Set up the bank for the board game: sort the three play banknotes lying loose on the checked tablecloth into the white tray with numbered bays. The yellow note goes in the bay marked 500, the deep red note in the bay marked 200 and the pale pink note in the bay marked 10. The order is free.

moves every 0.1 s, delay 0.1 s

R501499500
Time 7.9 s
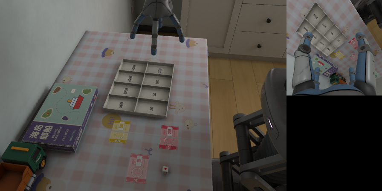C544 R510596411501600500484500401126t500427623i572500623m500572623r428500623e569518384

Ri502500499r498500499
Ri509500496r491500496
Ri512500494r488500494
Ri519500488r481500488
Ri515500490r485500490
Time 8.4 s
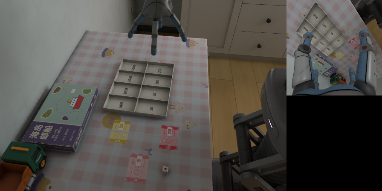C544 R510596411501600500484500401126t500427623i584500617m500572623r416500617e569518384

Ri511500492r489500492
Ri506500495r494500495
hold
hold
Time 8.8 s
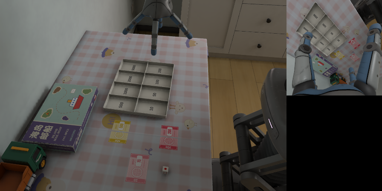C544 R510596411501600500484500401126t500427623i595500609m500572623r405500609e569518384

R501501500
R501508500e500509500
R501516501e500518500
R502522501e500523500
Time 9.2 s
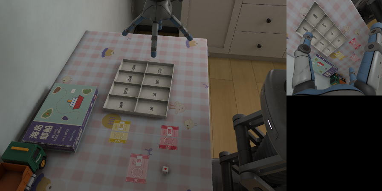C544 R510600411501600500484500401126t500427623i596500609m500572623r404500609e568519384

R501524500e500522500
R501522500e500521500
R501518500e500520500
R501517500e500520500
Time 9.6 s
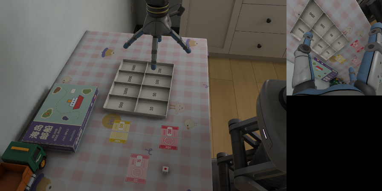C544 R510611411501600500484500401126t500427623i596500609m500572623r404500609e568531384

R501516500e501519500
R501510500e502517499
hold
hold
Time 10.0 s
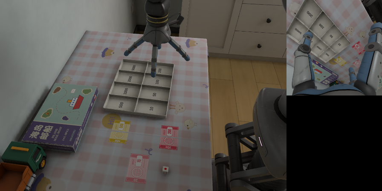C544 R510616411501600500484500401126t500427623i596500609m500572623r404500609e569538384

hold
hold
hold
R503502492t500508500m500491500
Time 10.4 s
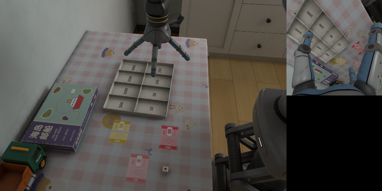C544 R510616411501600500484500401126t500427623i596500609m500572623r404500609e569538384

R504505483t500512500m500488500
R506509472t500511500m500489500
R507513464t500509499m500490499
R508516458t500507500m500490500
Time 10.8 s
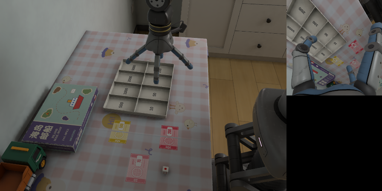C544 R512620399501600500484500401105t500441623i596500609m500559624r404500609e571535379

R509519456t500505500m500489500
R509523457500499501500t500505500m500488500
R509526459t500506500m500489500
R508530462t500508500m500489500
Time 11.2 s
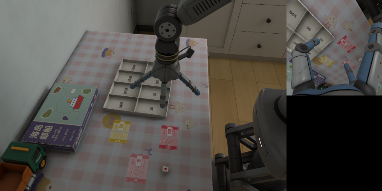C544 R515629382500600501485501401087t500447623i596500609m500547623r404500609e571533373

R507533466499500500500t500508500m500488500
R505534475t500508500m500488500
R504531484t500507500m500488500
R503524492t500511500m500487500
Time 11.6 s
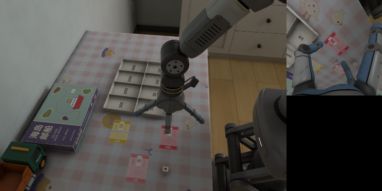C544 R518646369500600500485500401061t500458623i596500609m500532624r404500609e564538367

R502516497t500512500m500487500
R501507500t500512500m500494500
Rt500513500m500494500
Rt500513500
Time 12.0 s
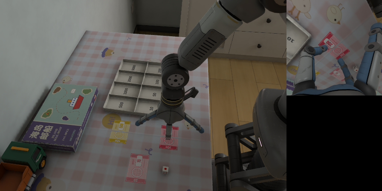C544 R518650368500600500485500401036t500472623i596500609m500522624r404500609e562540366

Rt500507497i499500501m500486495r501500501
Rt500504499i501500500m500498499r499500500
Rt500502500
hold
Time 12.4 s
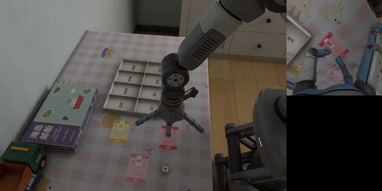C544 R518650368500600500485500401022t500480622i597500608m500516622r403500608e562540366

R502498501
hold
hold
hold
R501504501
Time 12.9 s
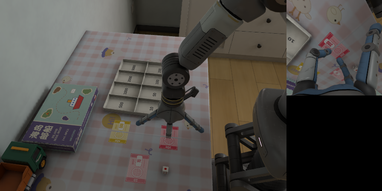C544 R518650368500600500485500401023t500481623i595500610m500518623r405500610e562540366

R501510502
R501513501
R501514501
R502513501
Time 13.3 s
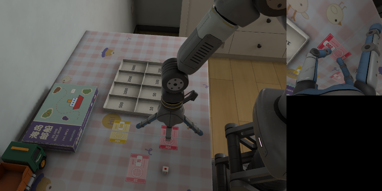C544 R518656368500600500485500401023t500482623i595500610m500518623r405500610e559543367

R501509501
R501504500
hold
Rm500501501
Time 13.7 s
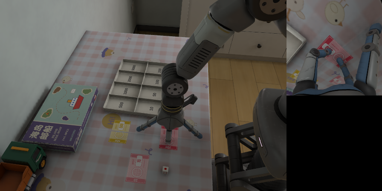C544 R519658368500600500485500401023t500482623i595500610m500518623r405500610e558545367

Rt500499501
Rt500504501m500497501
Rm500496501
R501502500t500505500m500496500
Rt500505500m500495500
Rt500505500m500495500
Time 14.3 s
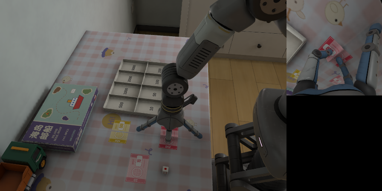C544 R518658368500600500485500401014t500486623i595500610m500514623r405500610e558545367

R501501501t500504500
Rt500504500m500496500
Rt500504500m500496500
Rt500504500m500496500
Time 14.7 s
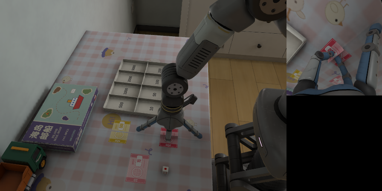C544 R518658368500600500485500401003t500492623i595500610m500509623r405500610e558545367

Rt500504501m500496501
Rt500499500m500496500
Rt500502499i501500499m500498499r499500499
Rt500507497i500500499m500492496r500500499
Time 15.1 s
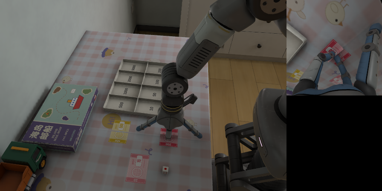C544 R518658368500600500485500401000t500493624i595500610m500507624r405500610e558544367

Rt500510495i497500503m500488493r503500503
Ri495500504r505500504
Ri494500504r506500504
Ri495500504r505500504
Ri494500504r506500504
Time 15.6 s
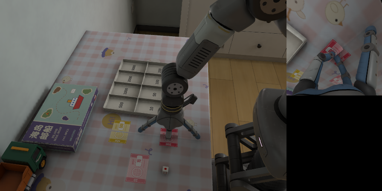C544 R518658368500600500485500401000t500494624i588500615m500507623r412500615e558544367

Ri494500504r506500504
R501498500i496500502r504500502
R501491500i497500502r503500502
R501482501i497500502r503500502
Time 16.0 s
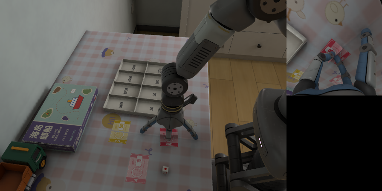C544 R518657368500600500485500401000t500495623i583500619m500507623r417500619e558544367

R502471503500502500500i496500502r504500502
R502464507500506500500i498500501r502500501
R501468516500511500500
R501475526500516500500i499500500r501500500
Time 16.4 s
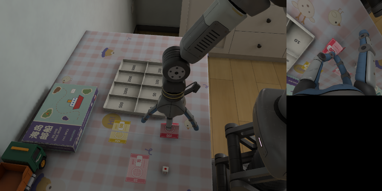C544 R519644370500600500478500402000t500495623i580500620m500507623r420500620e564538367

R500482532500519500500
R500486535500519500500i498500501r502500501
R501489536500519500500i497500501r503500501
R501490536500519500500
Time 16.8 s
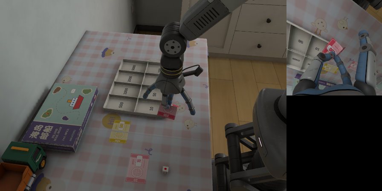C544 R518637384500600500452500412000t500495623i578500621m500507623r422500621e569535373

R500492536500518500500
R500494536500518500500
R501495536500519500500
R501496537501519500500
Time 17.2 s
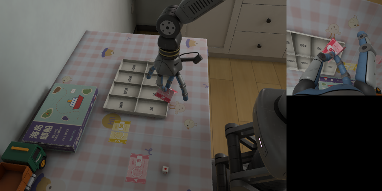C544 R518634400500600499429500429000t500495623i575500622m500507623r425500622e569536380

R501497537501518500500
R500497536500518500500
R500498536500519500500
R501499536500519500500
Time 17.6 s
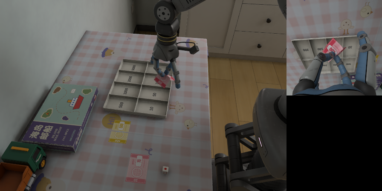C544 R517633419500600500410500456000t500495623i575500622m500507623r425500622e568541389

R501500536501518500500
R500501537501518500500
R500503537500519501500
R500504536500519501500
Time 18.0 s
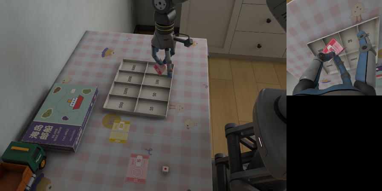C544 R517634435500600500401500483000t500495623i575500622m500507623r425500622e566548398

R501506535500518500500
R501508534501518500500
R500510529501516500500
R500512522500513500500
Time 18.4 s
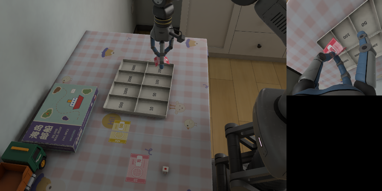C544 R516638448500600500400500508000t500495623i575500622m500507623r425500622e564555404

R500512514500509501500
R501511507
R501506503501501500500
hold
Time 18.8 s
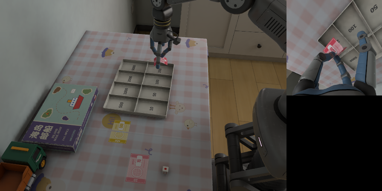C544 R516643454500600500402500518000t500495623i575500622m500507623r425500622e563563409

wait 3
R501499499
hold
R500499499
hold
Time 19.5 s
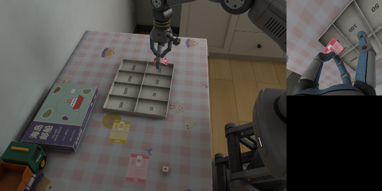C544 R516643454500600500402500518000t500495623i575500622m500507623r425500622e563563409

hold
hold
R502504495500501500500
R502511491
R501517493
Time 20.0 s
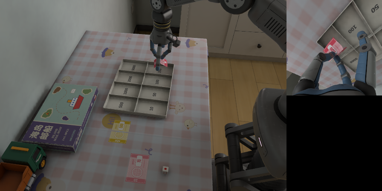C544 R516645452500600500402500519000t500495623i575500622m500507623r425500622e563563409

R501521497
R501522499
R500519499
R500514499
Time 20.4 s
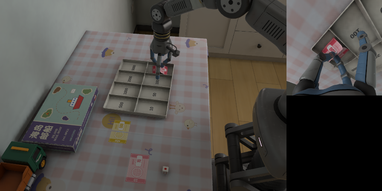C544 R516654451500600500402500519000t500495623i575500622m500507623r425500622e562566409

R501509500
hold
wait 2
Rt500506496i502500499m500490494r498500499
Rt500499498i509500495m500498497r491500495
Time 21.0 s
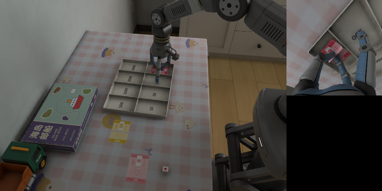C544 R516657451500600501402500519000t500495623i576500622m500507623r424500622e561568409

Rt500491500i514500492m500507500r486500492
Rt500489501i516500490m500510501r484500490
Rt500488502i513500491m500511502r487500491
Rt500489502m500511502
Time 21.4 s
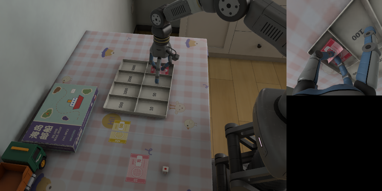C544 R516657451500600501402500519010t500488621i592500612m500511622r408500612e561568409

Rt500490502i504500496m500510502r496500496
Rt500491502i502500498m500509502r498500498
Rt500495502m500505501
Rt500502500i499500501m500496499r501500501
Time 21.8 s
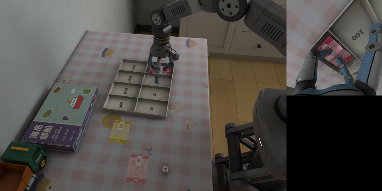C544 R516657451500600501402500519021t500483622i595500609m500517622r405500609e561568409

Rt500506499i497500503m500491497r503500503
Ri495500504m500491497r505500504
Rt500503499i495500504r505500504
Rt500501500i495500504m500496499r505500504
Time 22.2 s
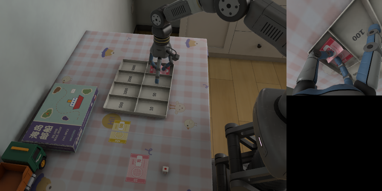C544 R516658451500600500402500519007t500489620i592500612m500509619r408500612e561569409

Rt500500501i495500504m500499501r505500504
Rt500498502i494500504m500502502r506500504
Ri494500504m500503502r506500504
R501497499i497500502r503500502
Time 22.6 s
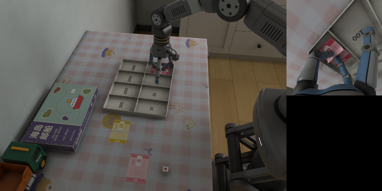C544 R516658451500600500402500519007t500489620i585500617m500509621r415500617e561569409

R500489498t500496502i503500498m500504501r497500498
R499481494500498500500t500495502i509500494m500507502r491500494
R498475486500492500500t500494501i511500492m500508502r489500492
R497473478500486500500t500496501i508500493r492500493
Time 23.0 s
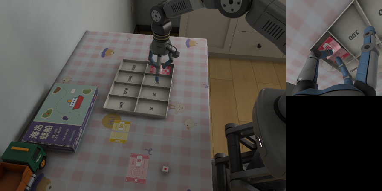C544 R516651448500600500401500514018t500484623i592500612m500515622r408500612e562563407

R495474471500483500500
R493478466500482500500i502500498r498500498
R493482463499481500500i503500497r497500497
R492486462499481500500
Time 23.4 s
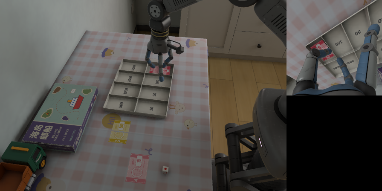C544 R513641433500600500401500486024t500481623i594500611m500518623r406500611e562552398

R492489461500481500500
R492490460500481500500
R492492460499482500500
R492494460499482500500
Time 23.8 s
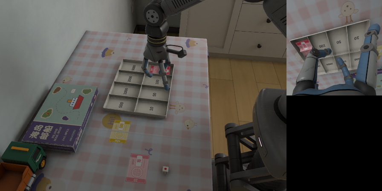C544 R509637416500600500409500459024t500481623i594500611m500519623r406500611e562546389

R492495460500481500500
R492497459500481500500
R492498459500481500500
R491498460499481500500
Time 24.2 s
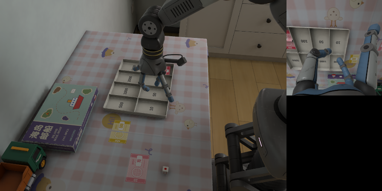C544 R505636397500600501425500434024t500481623i594500611m500519623r406500611e561543380

R491499460499481500500
R492501460500481500500
R492502460500482500500
R492502460499482500500
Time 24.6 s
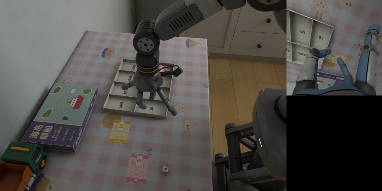C544 R501637379500600501447501415024t500481623i594500611m500519623r406500611e559543371

R492504460499481500500
R492505461500481501500
R492506461500481501500
R492508461499481500500
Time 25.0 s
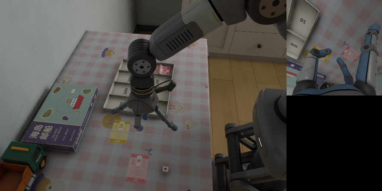C544 R498639361500600501473501404024t500481623i594500611m500519623r406500611e556546363

R492511461499481500500
R493513464500482500500
R494514471500485500500
R496515479499488501500
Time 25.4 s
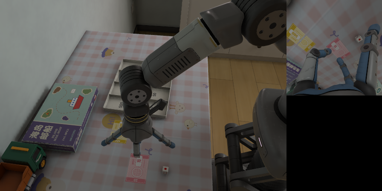C544 R495645347501600501498501400024t500481623i594500611m500519623r406500611e553551357

R498514488499492501500
R500511494
R500505498500499500500
hold
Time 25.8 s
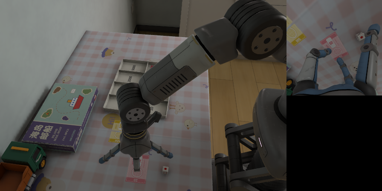C544 R493651342500600500508500400024t500481623i594500611m500519623r406500611e550557353

hold
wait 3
R501498502
hold
hold
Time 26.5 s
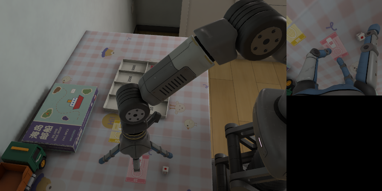C544 R493650342500600500508500400024t500481623i594500611m500519623r406500611e550557353

R502504501
R503509501
R503512501
R502514501
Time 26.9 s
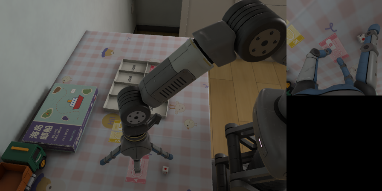C544 R494654342500600500508500400024t500481623i594500611m500519623r406500611e550558353

R501512501
R501508501
R501504501
hold
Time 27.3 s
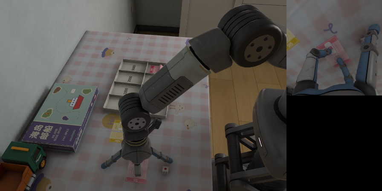C544 R494658342500600500508500400023t500482623i594500611m500519623r406500611e548560353

hold
Rt500505500i503500498m500495500r497500498
hold
Rt500505500
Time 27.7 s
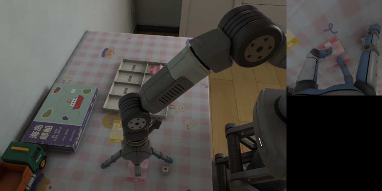C544 R494658342500600500508500400017t500485623i595500610m500516623r405500610e548560353

Rt500505500m500495500
Rt500504500
Rt500504500m500496500
Rt500504501m500496501
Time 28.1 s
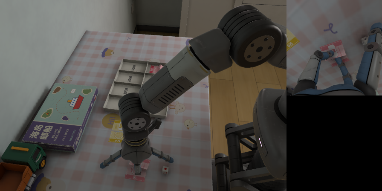C544 R494658342500600500508500400007t500491623i596500609m500511623r404500609e548560353

Rt500504501m500496501
Rt500504500m500496500
Rt500499500m500494500
Rt500503498m500497498
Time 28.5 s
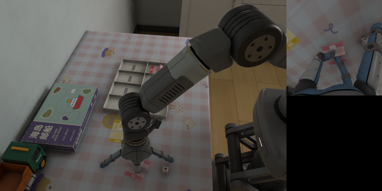C544 R494658342500600500508500400002t500493624i596500609m500508624r404500609e548560353

Rt500507496i498500502m500492495r502500502
Rt500510495i495500504m500489493r505500504
R502501501m500489494
Ri495500504r505500504
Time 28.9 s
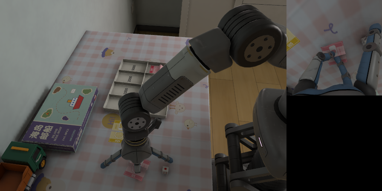C544 R494658342500600500508500400001t500494623i592500612m500508623r408500612e548560353

Ri495500504r505500504
Ri495500504r505500504
Ri494500504r506500504
Ri494500504r506500504
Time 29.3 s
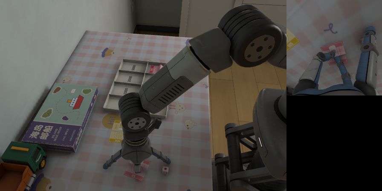C544 R494658342500600500508500400001t500494623i588500615m500508623r412500615e548560353

R501494501i495500503r505500503
R501487500i495500503r505500503
R502477501500502500500
R502469502500504500500i497500502r503500502
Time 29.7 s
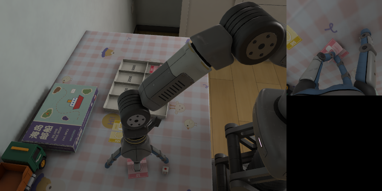C544 R494654342500600500507500400000t500495623i582500619m500507623r418500619e549559353

R502468505500508500500
R503474509500513500500
R504481513500517500500i500500499r500500499
R505485516500518500500i501500499r499500499
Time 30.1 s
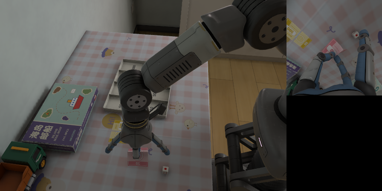C544 R495642346500600500488500401000t500495623i579500621m500507623r421500621e554551356

R505487518500518500500i500500499r500500499
R505488520500518500500i497500501r503500501
R506490521500518500500
R506492521500518500500i497500502r503500502
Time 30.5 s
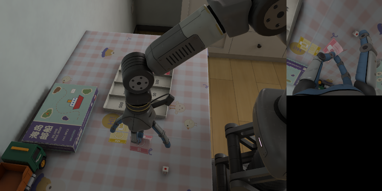C544 R497637354500600500461500408000t500495623i577500621m500507623r422500621e557546360

R505493521500518500500
R506494521500518500500
R506495522500518500500
R506495522500518500500
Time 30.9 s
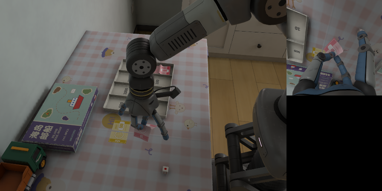C544 R499635363500600500437500422000t500495623i576500622m500507623r424500622e558544364

R506496522500518500500
R506497522500518500500i500500499r500500499
R506498522500518500500
R505498522500518500500
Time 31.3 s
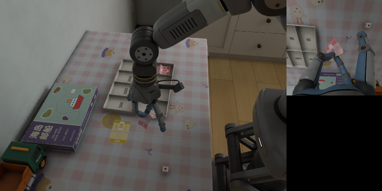C544 R501634373500600500418500443000t500495623i575500622m500507623r425500622e560542369

R506499522500518500500
R506500522500518500500
R506501521500518500500i500500501r500500501
R506502521500518500500
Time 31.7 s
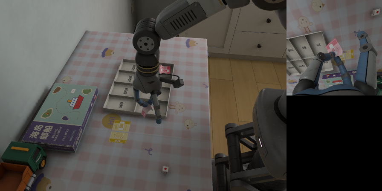C544 R503634382500600500405500468000t500495623i576500621m500507623r424500621e561542373

R506503522500518500500
R506504521500518500500i499500500
R505506520500518500500
R505508520500518500500r500500499
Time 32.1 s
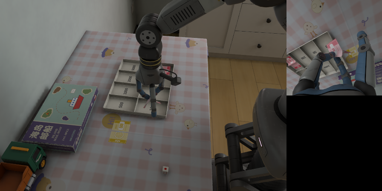C544 R505636392500600500400500495000t500495623i575500622m500507623r424500622e561543377

R505509517500517501500
R504509513500515501500
R503510509501511500500
R502511505501506500500
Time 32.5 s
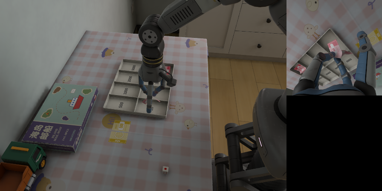C544 R506641398500600500402500518000t500495623i575500622m500507623r424500621e560545381

R501508503500502500500r500500501
hold
hold
Rr501500500
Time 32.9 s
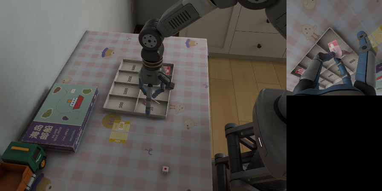C544 R506644398500600500402500519000t500495623i575500622m500507623r424500622e559546381

hold
R502500502
R503502505
R503506508
R503510509
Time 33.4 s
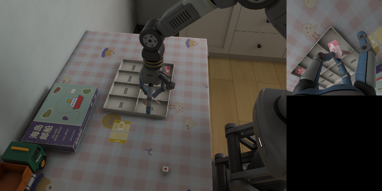C544 R507645400500600500402500519000t500495623i575500622m500507623r425500622e559547382

R502514505
R501516500
R500516495
R499515492
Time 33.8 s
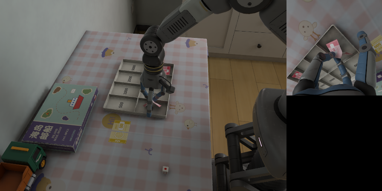C544 R507652401500600500402500519000t500495623i575500622m500507623r425500622e556550383

R499513492
R500511495
R501507498
hold
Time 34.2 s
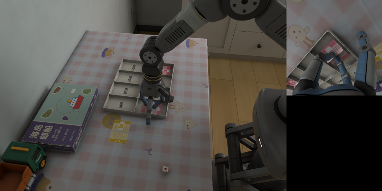C544 R506657398500600500402500519000t500495623i575500622m500507623r425500622e554553383

hold
Rt500506497i502500499m500491495r498500499
Rt500499499i509500495m500498498r491500495
Rt500491500i515500492m500506500r485500492
Rt500489500i516500490m500509500r484500490
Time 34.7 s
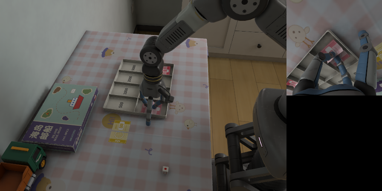C544 R506657398500600500402500519000t500494622i580500619m500508622r420500619e554553383

Rt500488501i513500491m500511501r487500491
Rt500490502i505500496m500510502r495500496
Rt500492502i505500495m500508502r497500497
Rt500493502i503500497m500507502r497500497
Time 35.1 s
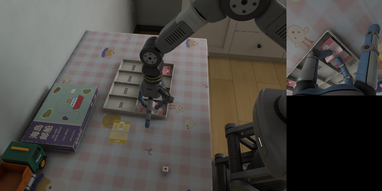C544 R506657398500600500402500519019t500484622i594500610m500516622r406500611e554553383

Rt500496501m500503501
Rt500503499i501500499m500495498r498500498
Rt500506498i498500501m500491496r501500501
Rt500506498i496500504r504500503
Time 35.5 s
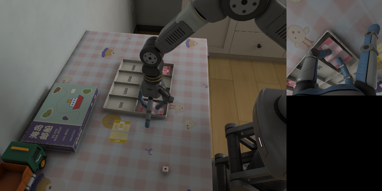C544 R506657398500600500402500519017t500484621i593500611m500515621r407500612e554553383

Ri495500504r505500504
Ri496500503r505500504
Rt500501500i496500502r505500503
Ri497500502m500499500r503500502
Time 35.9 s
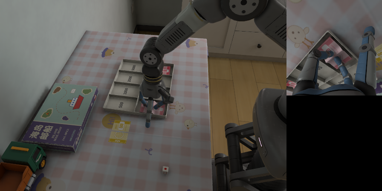C544 R506658398500600500402500519006t500489620i587500616m500509619r412500616e554553383

Ri498500501r502500501
R501497500i497500502r503500502
R500490500t500498501i501500500m500502502r499500499
R500482500500499500500t500495502i507500495m500507503r492500494
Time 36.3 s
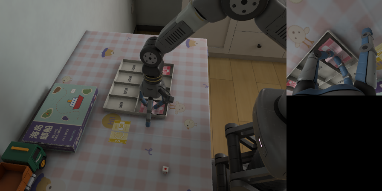C544 R506657398500600500402500519005t500489620i584500618m500508619r416500618e554553383

R499480499500494500500t500493503i511500491m500510504r488500491
R498481498500488500500t500494502i510500492m500509503
R497481497500484500500r494500495
R496481496500482500500
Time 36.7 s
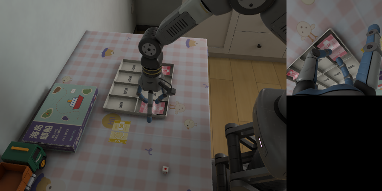C544 R505649397500600500400500507021t500482623i594500610m500517623r405500610e556549382

R494482494500482500500
R493483493500482500500
R492484492500482500500
R490486491500482500500
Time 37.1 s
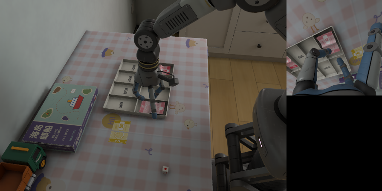C544 R502640394500600500403500476024t500481623i596500609m500519623r404500609e558546379

R488488490500482500500
R488490490500482500500
R487493489500482500500
R487495488500482500500
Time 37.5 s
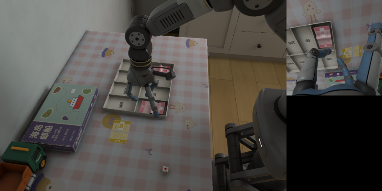C544 R497636390500600500412500453024t500481623i596500609m500519623r404500609e557547377

R486497488500483500500
R486499488500483501500
R486501488500482501500
R487503488500482500500
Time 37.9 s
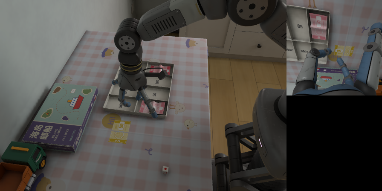C544 R490636383500600500430500428024t500481623i596500609m500519623r404500609e552552374

R487505489500482500500
R487506489499482500500
R488508490499482500500
R489511491500482501500
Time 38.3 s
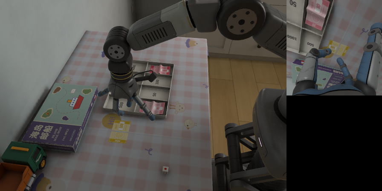C544 R484639379501600500450500413024t500481623i596500609m500519623r404500609e549558372

R491513491500483501500
R493514493500483500500
R495513495500484500500
R496512497500487501500
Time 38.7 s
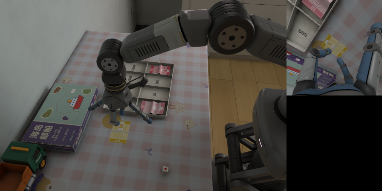C544 R480646375501600500478500403024t500481623i596500609m500519623r404500609e545567370

R498511499500492501500
R500509500500496500500
R501505500
hold
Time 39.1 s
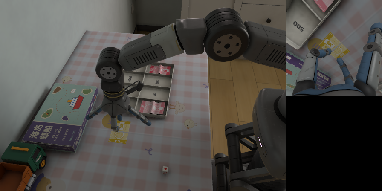C544 R479650374500600500486500401024t500481623i596500609m500519623r404500609e543570370

hold
hold
R501504501
R501509502
R501512502
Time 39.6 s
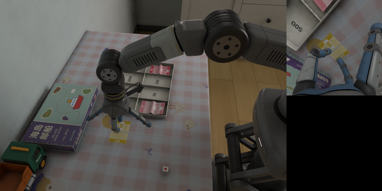C544 R479653375500600500485500401024t500481623i596500609m500519623r404500609e543571370

R500513501
R501512500
R501509500
hold
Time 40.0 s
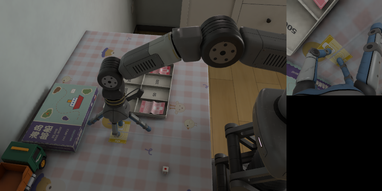C544 R479658375500600500485500401024t500481623i596500609m500519623r404500609e542574370

hold
R501501501
hold
Rt500504501m500496501
R501502501
Rt500505500m500495500
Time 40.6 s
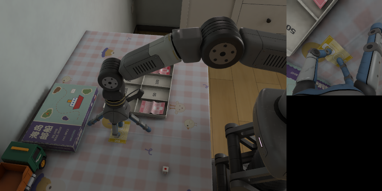C544 R479658375500600500485500401019t500484623i596500609m500516623r404500609e542575370

Rt500505500m500495500
R502502500t500505500m500495500
Rt500504500m500496500
Rt500504500m500496500
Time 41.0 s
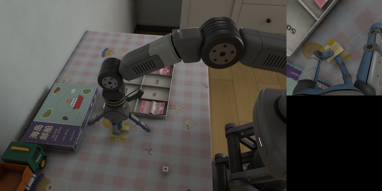C544 R479658375500600500485500401008t500490623i596500609m500511623r404500609e542575370

Rt500504500m500496500
Rt500504501m500496501
Rt500504501m500496501
Rt500501500m500495500
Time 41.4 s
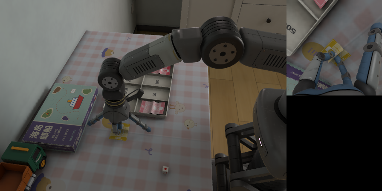C544 R479658375500600500485500401001t500493624i596500609m500508624r404500609e542575370

Rt500504498m500495498
Rt500508496i498500502m500490495r501500501
Rt500510495i495500504m500488493r504500504
Ri495500504r507500505
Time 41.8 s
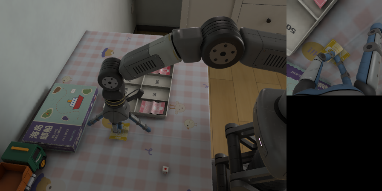C544 R479658375500600500485500401000t500494624i594500610m500507624r406500610e542575370

Ri495500504r506500505
R502502501i495500504r505500504
Ri495500504r506500504
Ri494500504r504500503
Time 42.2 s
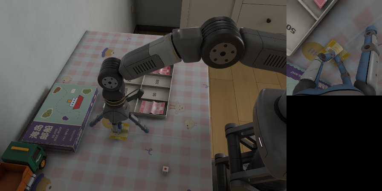C544 R479658375500600500485500401000t500494624i589500614m500507624r412500615e542575370

R501498501500500500500i495500503r503500502
R501491501r503500502
R502483501500501500500i496500502r501500501
R502473501500503500500i495500503r501500501
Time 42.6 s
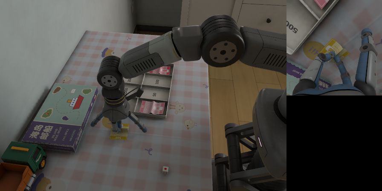C544 R479654375500600500485500401000t500495624i583500618m500507624r416500618e543572370

R501468501500506500500
R502473503500511500500i496500502r499500500
R502480506500516500500i498500501
R501484508500519500500
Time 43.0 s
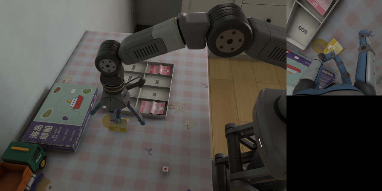C544 R479643376500600500469500405000t500495624i578500621m500507624r416500618e545566370

R501485510500519500500i499500500
R502486512500519500500
R502487513499519500500i499500500
R501489514499518500500i498500501
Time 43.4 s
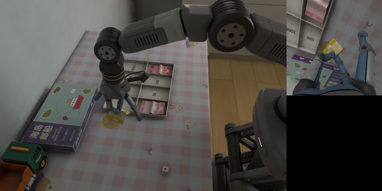C544 R479637381500600500443500418000t500495624i577500621m500507624r417500619e546565373

R502491515500518500500
R502493515500519500500
R502493516500519500500
R501495517500518500500
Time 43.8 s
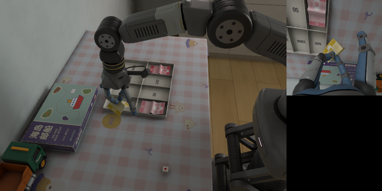C544 R479634387500600500422500438000t500495624i575500622m500507624r417500619e546565376

R501496517500518500500
R502498517500519500500
R502499517500519500500
R502500517500519500500
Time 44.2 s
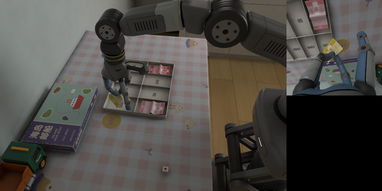C544 R479634394500600500409500459000t500495624i575500622m500507624r417500619e546567379

R502502516500518500500
R501504516500518501500
R502505516500519501500
R502507514500519500500
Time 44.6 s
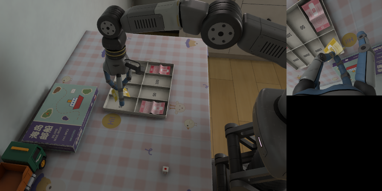C544 R480636402500600500400500491000t500495624i575500622m500507624r417500619e545571383

R501510512500518500500
R501511509500516500500
R501510506500513500500
R501509503500509500500
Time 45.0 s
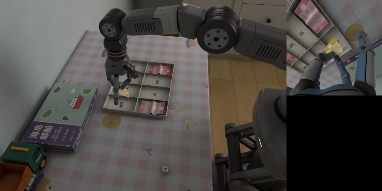C544 R480640406500600500401500513000t500494624i575500622m500507624r417500619e545576385

R502509502500504500500
R501505501
hold
hold
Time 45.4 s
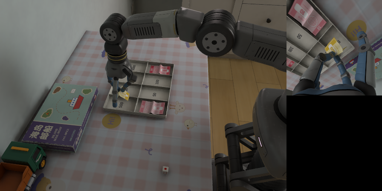C544 R480643406500600500402500519000t500494624i575500622m500507624r417500619e544578386

hold
hold
hold
R502499500
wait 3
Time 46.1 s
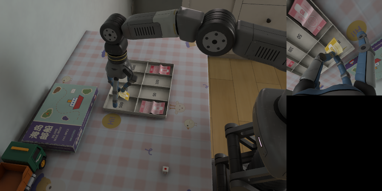C544 R480643406500600500402500519000t500494624i575500622m500507624r417500619e545578386

R500504495
R498510491
R499517492
R500521496
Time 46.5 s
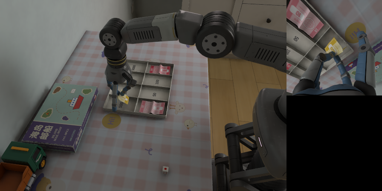C544 R479648403500600500402500519000t500494624i575500622m500507624r417500619e544580384

R501520499
R501517501
R501512501
R501508500
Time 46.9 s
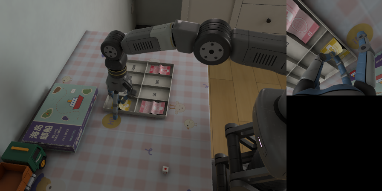C544 R479656403500600500402500519000t500495624i575500622m500507624r417500619e543585384

R501504500
hold
R501502500500501500500
hold
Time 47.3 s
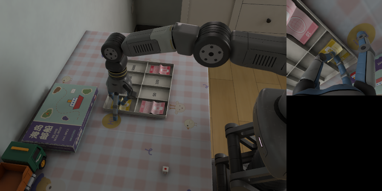C544 R479657403500600500402500519000t500495624i575500622m500507624r417500619e543585384

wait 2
Rt500504496i506500497m500493495r496500497
Rt500495499i514500492m500503498r494500495
Rt500490499i515500491m500509499r488500491
Rt500489500i511500493m500511500r489500492
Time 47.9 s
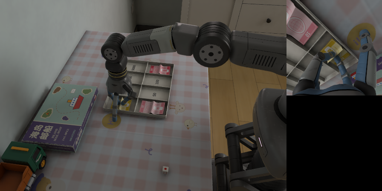C544 R479657403500600500402500520003t500492622i586500616m500508622r414500617e543586384

Rt500488501i510500492m500511501r491500493
Rt500491502i507500494m500509502r495500495
Rt500493502m500507502
Rt500496501m500504501
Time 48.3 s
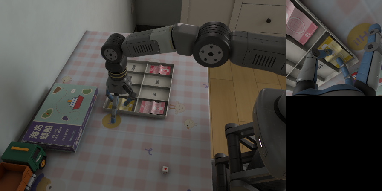C544 R479657403500600500402500520021t500483622i595500609m500517622r406500611e543585384

Rt500502499i499500501m500496498r499500499
Rt500506498i496500503m500491496r501500501
Ri495500504r504500503
Ri495500504m500494498r505500504
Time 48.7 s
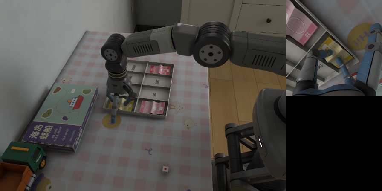C544 R479657403500600500402500520013t500486621i593500610m500512620r408500613e543586384

Ri495500504r505500504
Rt500501500i495500504r505500503
Rt500501500i494500504r503500502
Rt500501500i495500503m500499500
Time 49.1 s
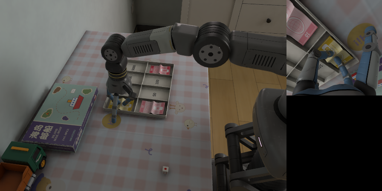C544 R479658403500600500402500520006t500489620i587500616m500508619r415500617e543586384

R502493500t500500501i498500501m500501501r498500499
R502486500t500495502i505500496m500506503r494500495
R505477501t500492503i509500494m500511504r490500492
R508468502t500492502i508500494m500511503
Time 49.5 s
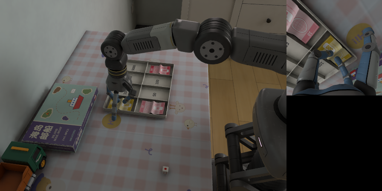C544 R479652403500600500402500520015t500485622i589500614m500513621r411500615e544580384

R514462503i506500496m500507502r493500494
R520461504i505500496r495500495
R525462506r497500497
R528465507i501500499r497500497
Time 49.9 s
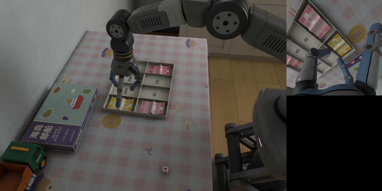C544 R486638405499600500402499520026t500480623i596500609m500520623r407500611e548565384

R528470506r498500498
R525475505i501500499r498500498
R518481504
R511485503r498500498
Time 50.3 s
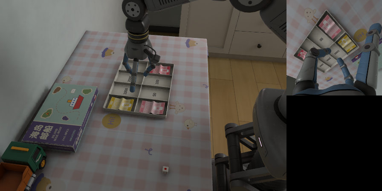C544 R497625408499600500402499520026t500480623i595500610m500520623r408500612e559547384

R506491502r498500498
Rr498500498
R501498500r498500498
hold
hold
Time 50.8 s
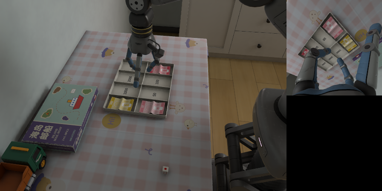C544 R498623408500600500402500520026t500480623i595500610m500520623r410500614e560546384

Rr496500497
hold
hold
Rr497500497
Rr497500497
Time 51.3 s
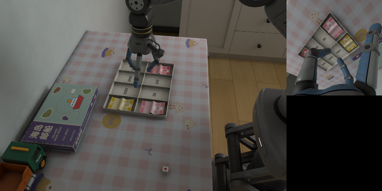C544 R498623408500600500402500520026t500480623i595500610m500520623r407500611e560546384

Rr497500497
hold
hold
hold
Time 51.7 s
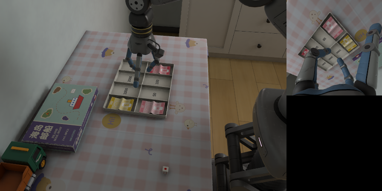C544 R498623408500600500402500520026t500480623i595500610m500520623r407500612e560546384

hold
hold
hold
hold
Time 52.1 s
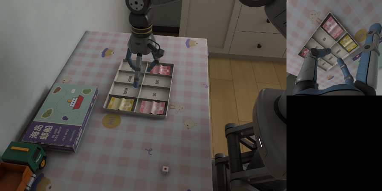C544 R498623408500600500402500520026t500480623i595500610m500520623r407500612e560546384

done
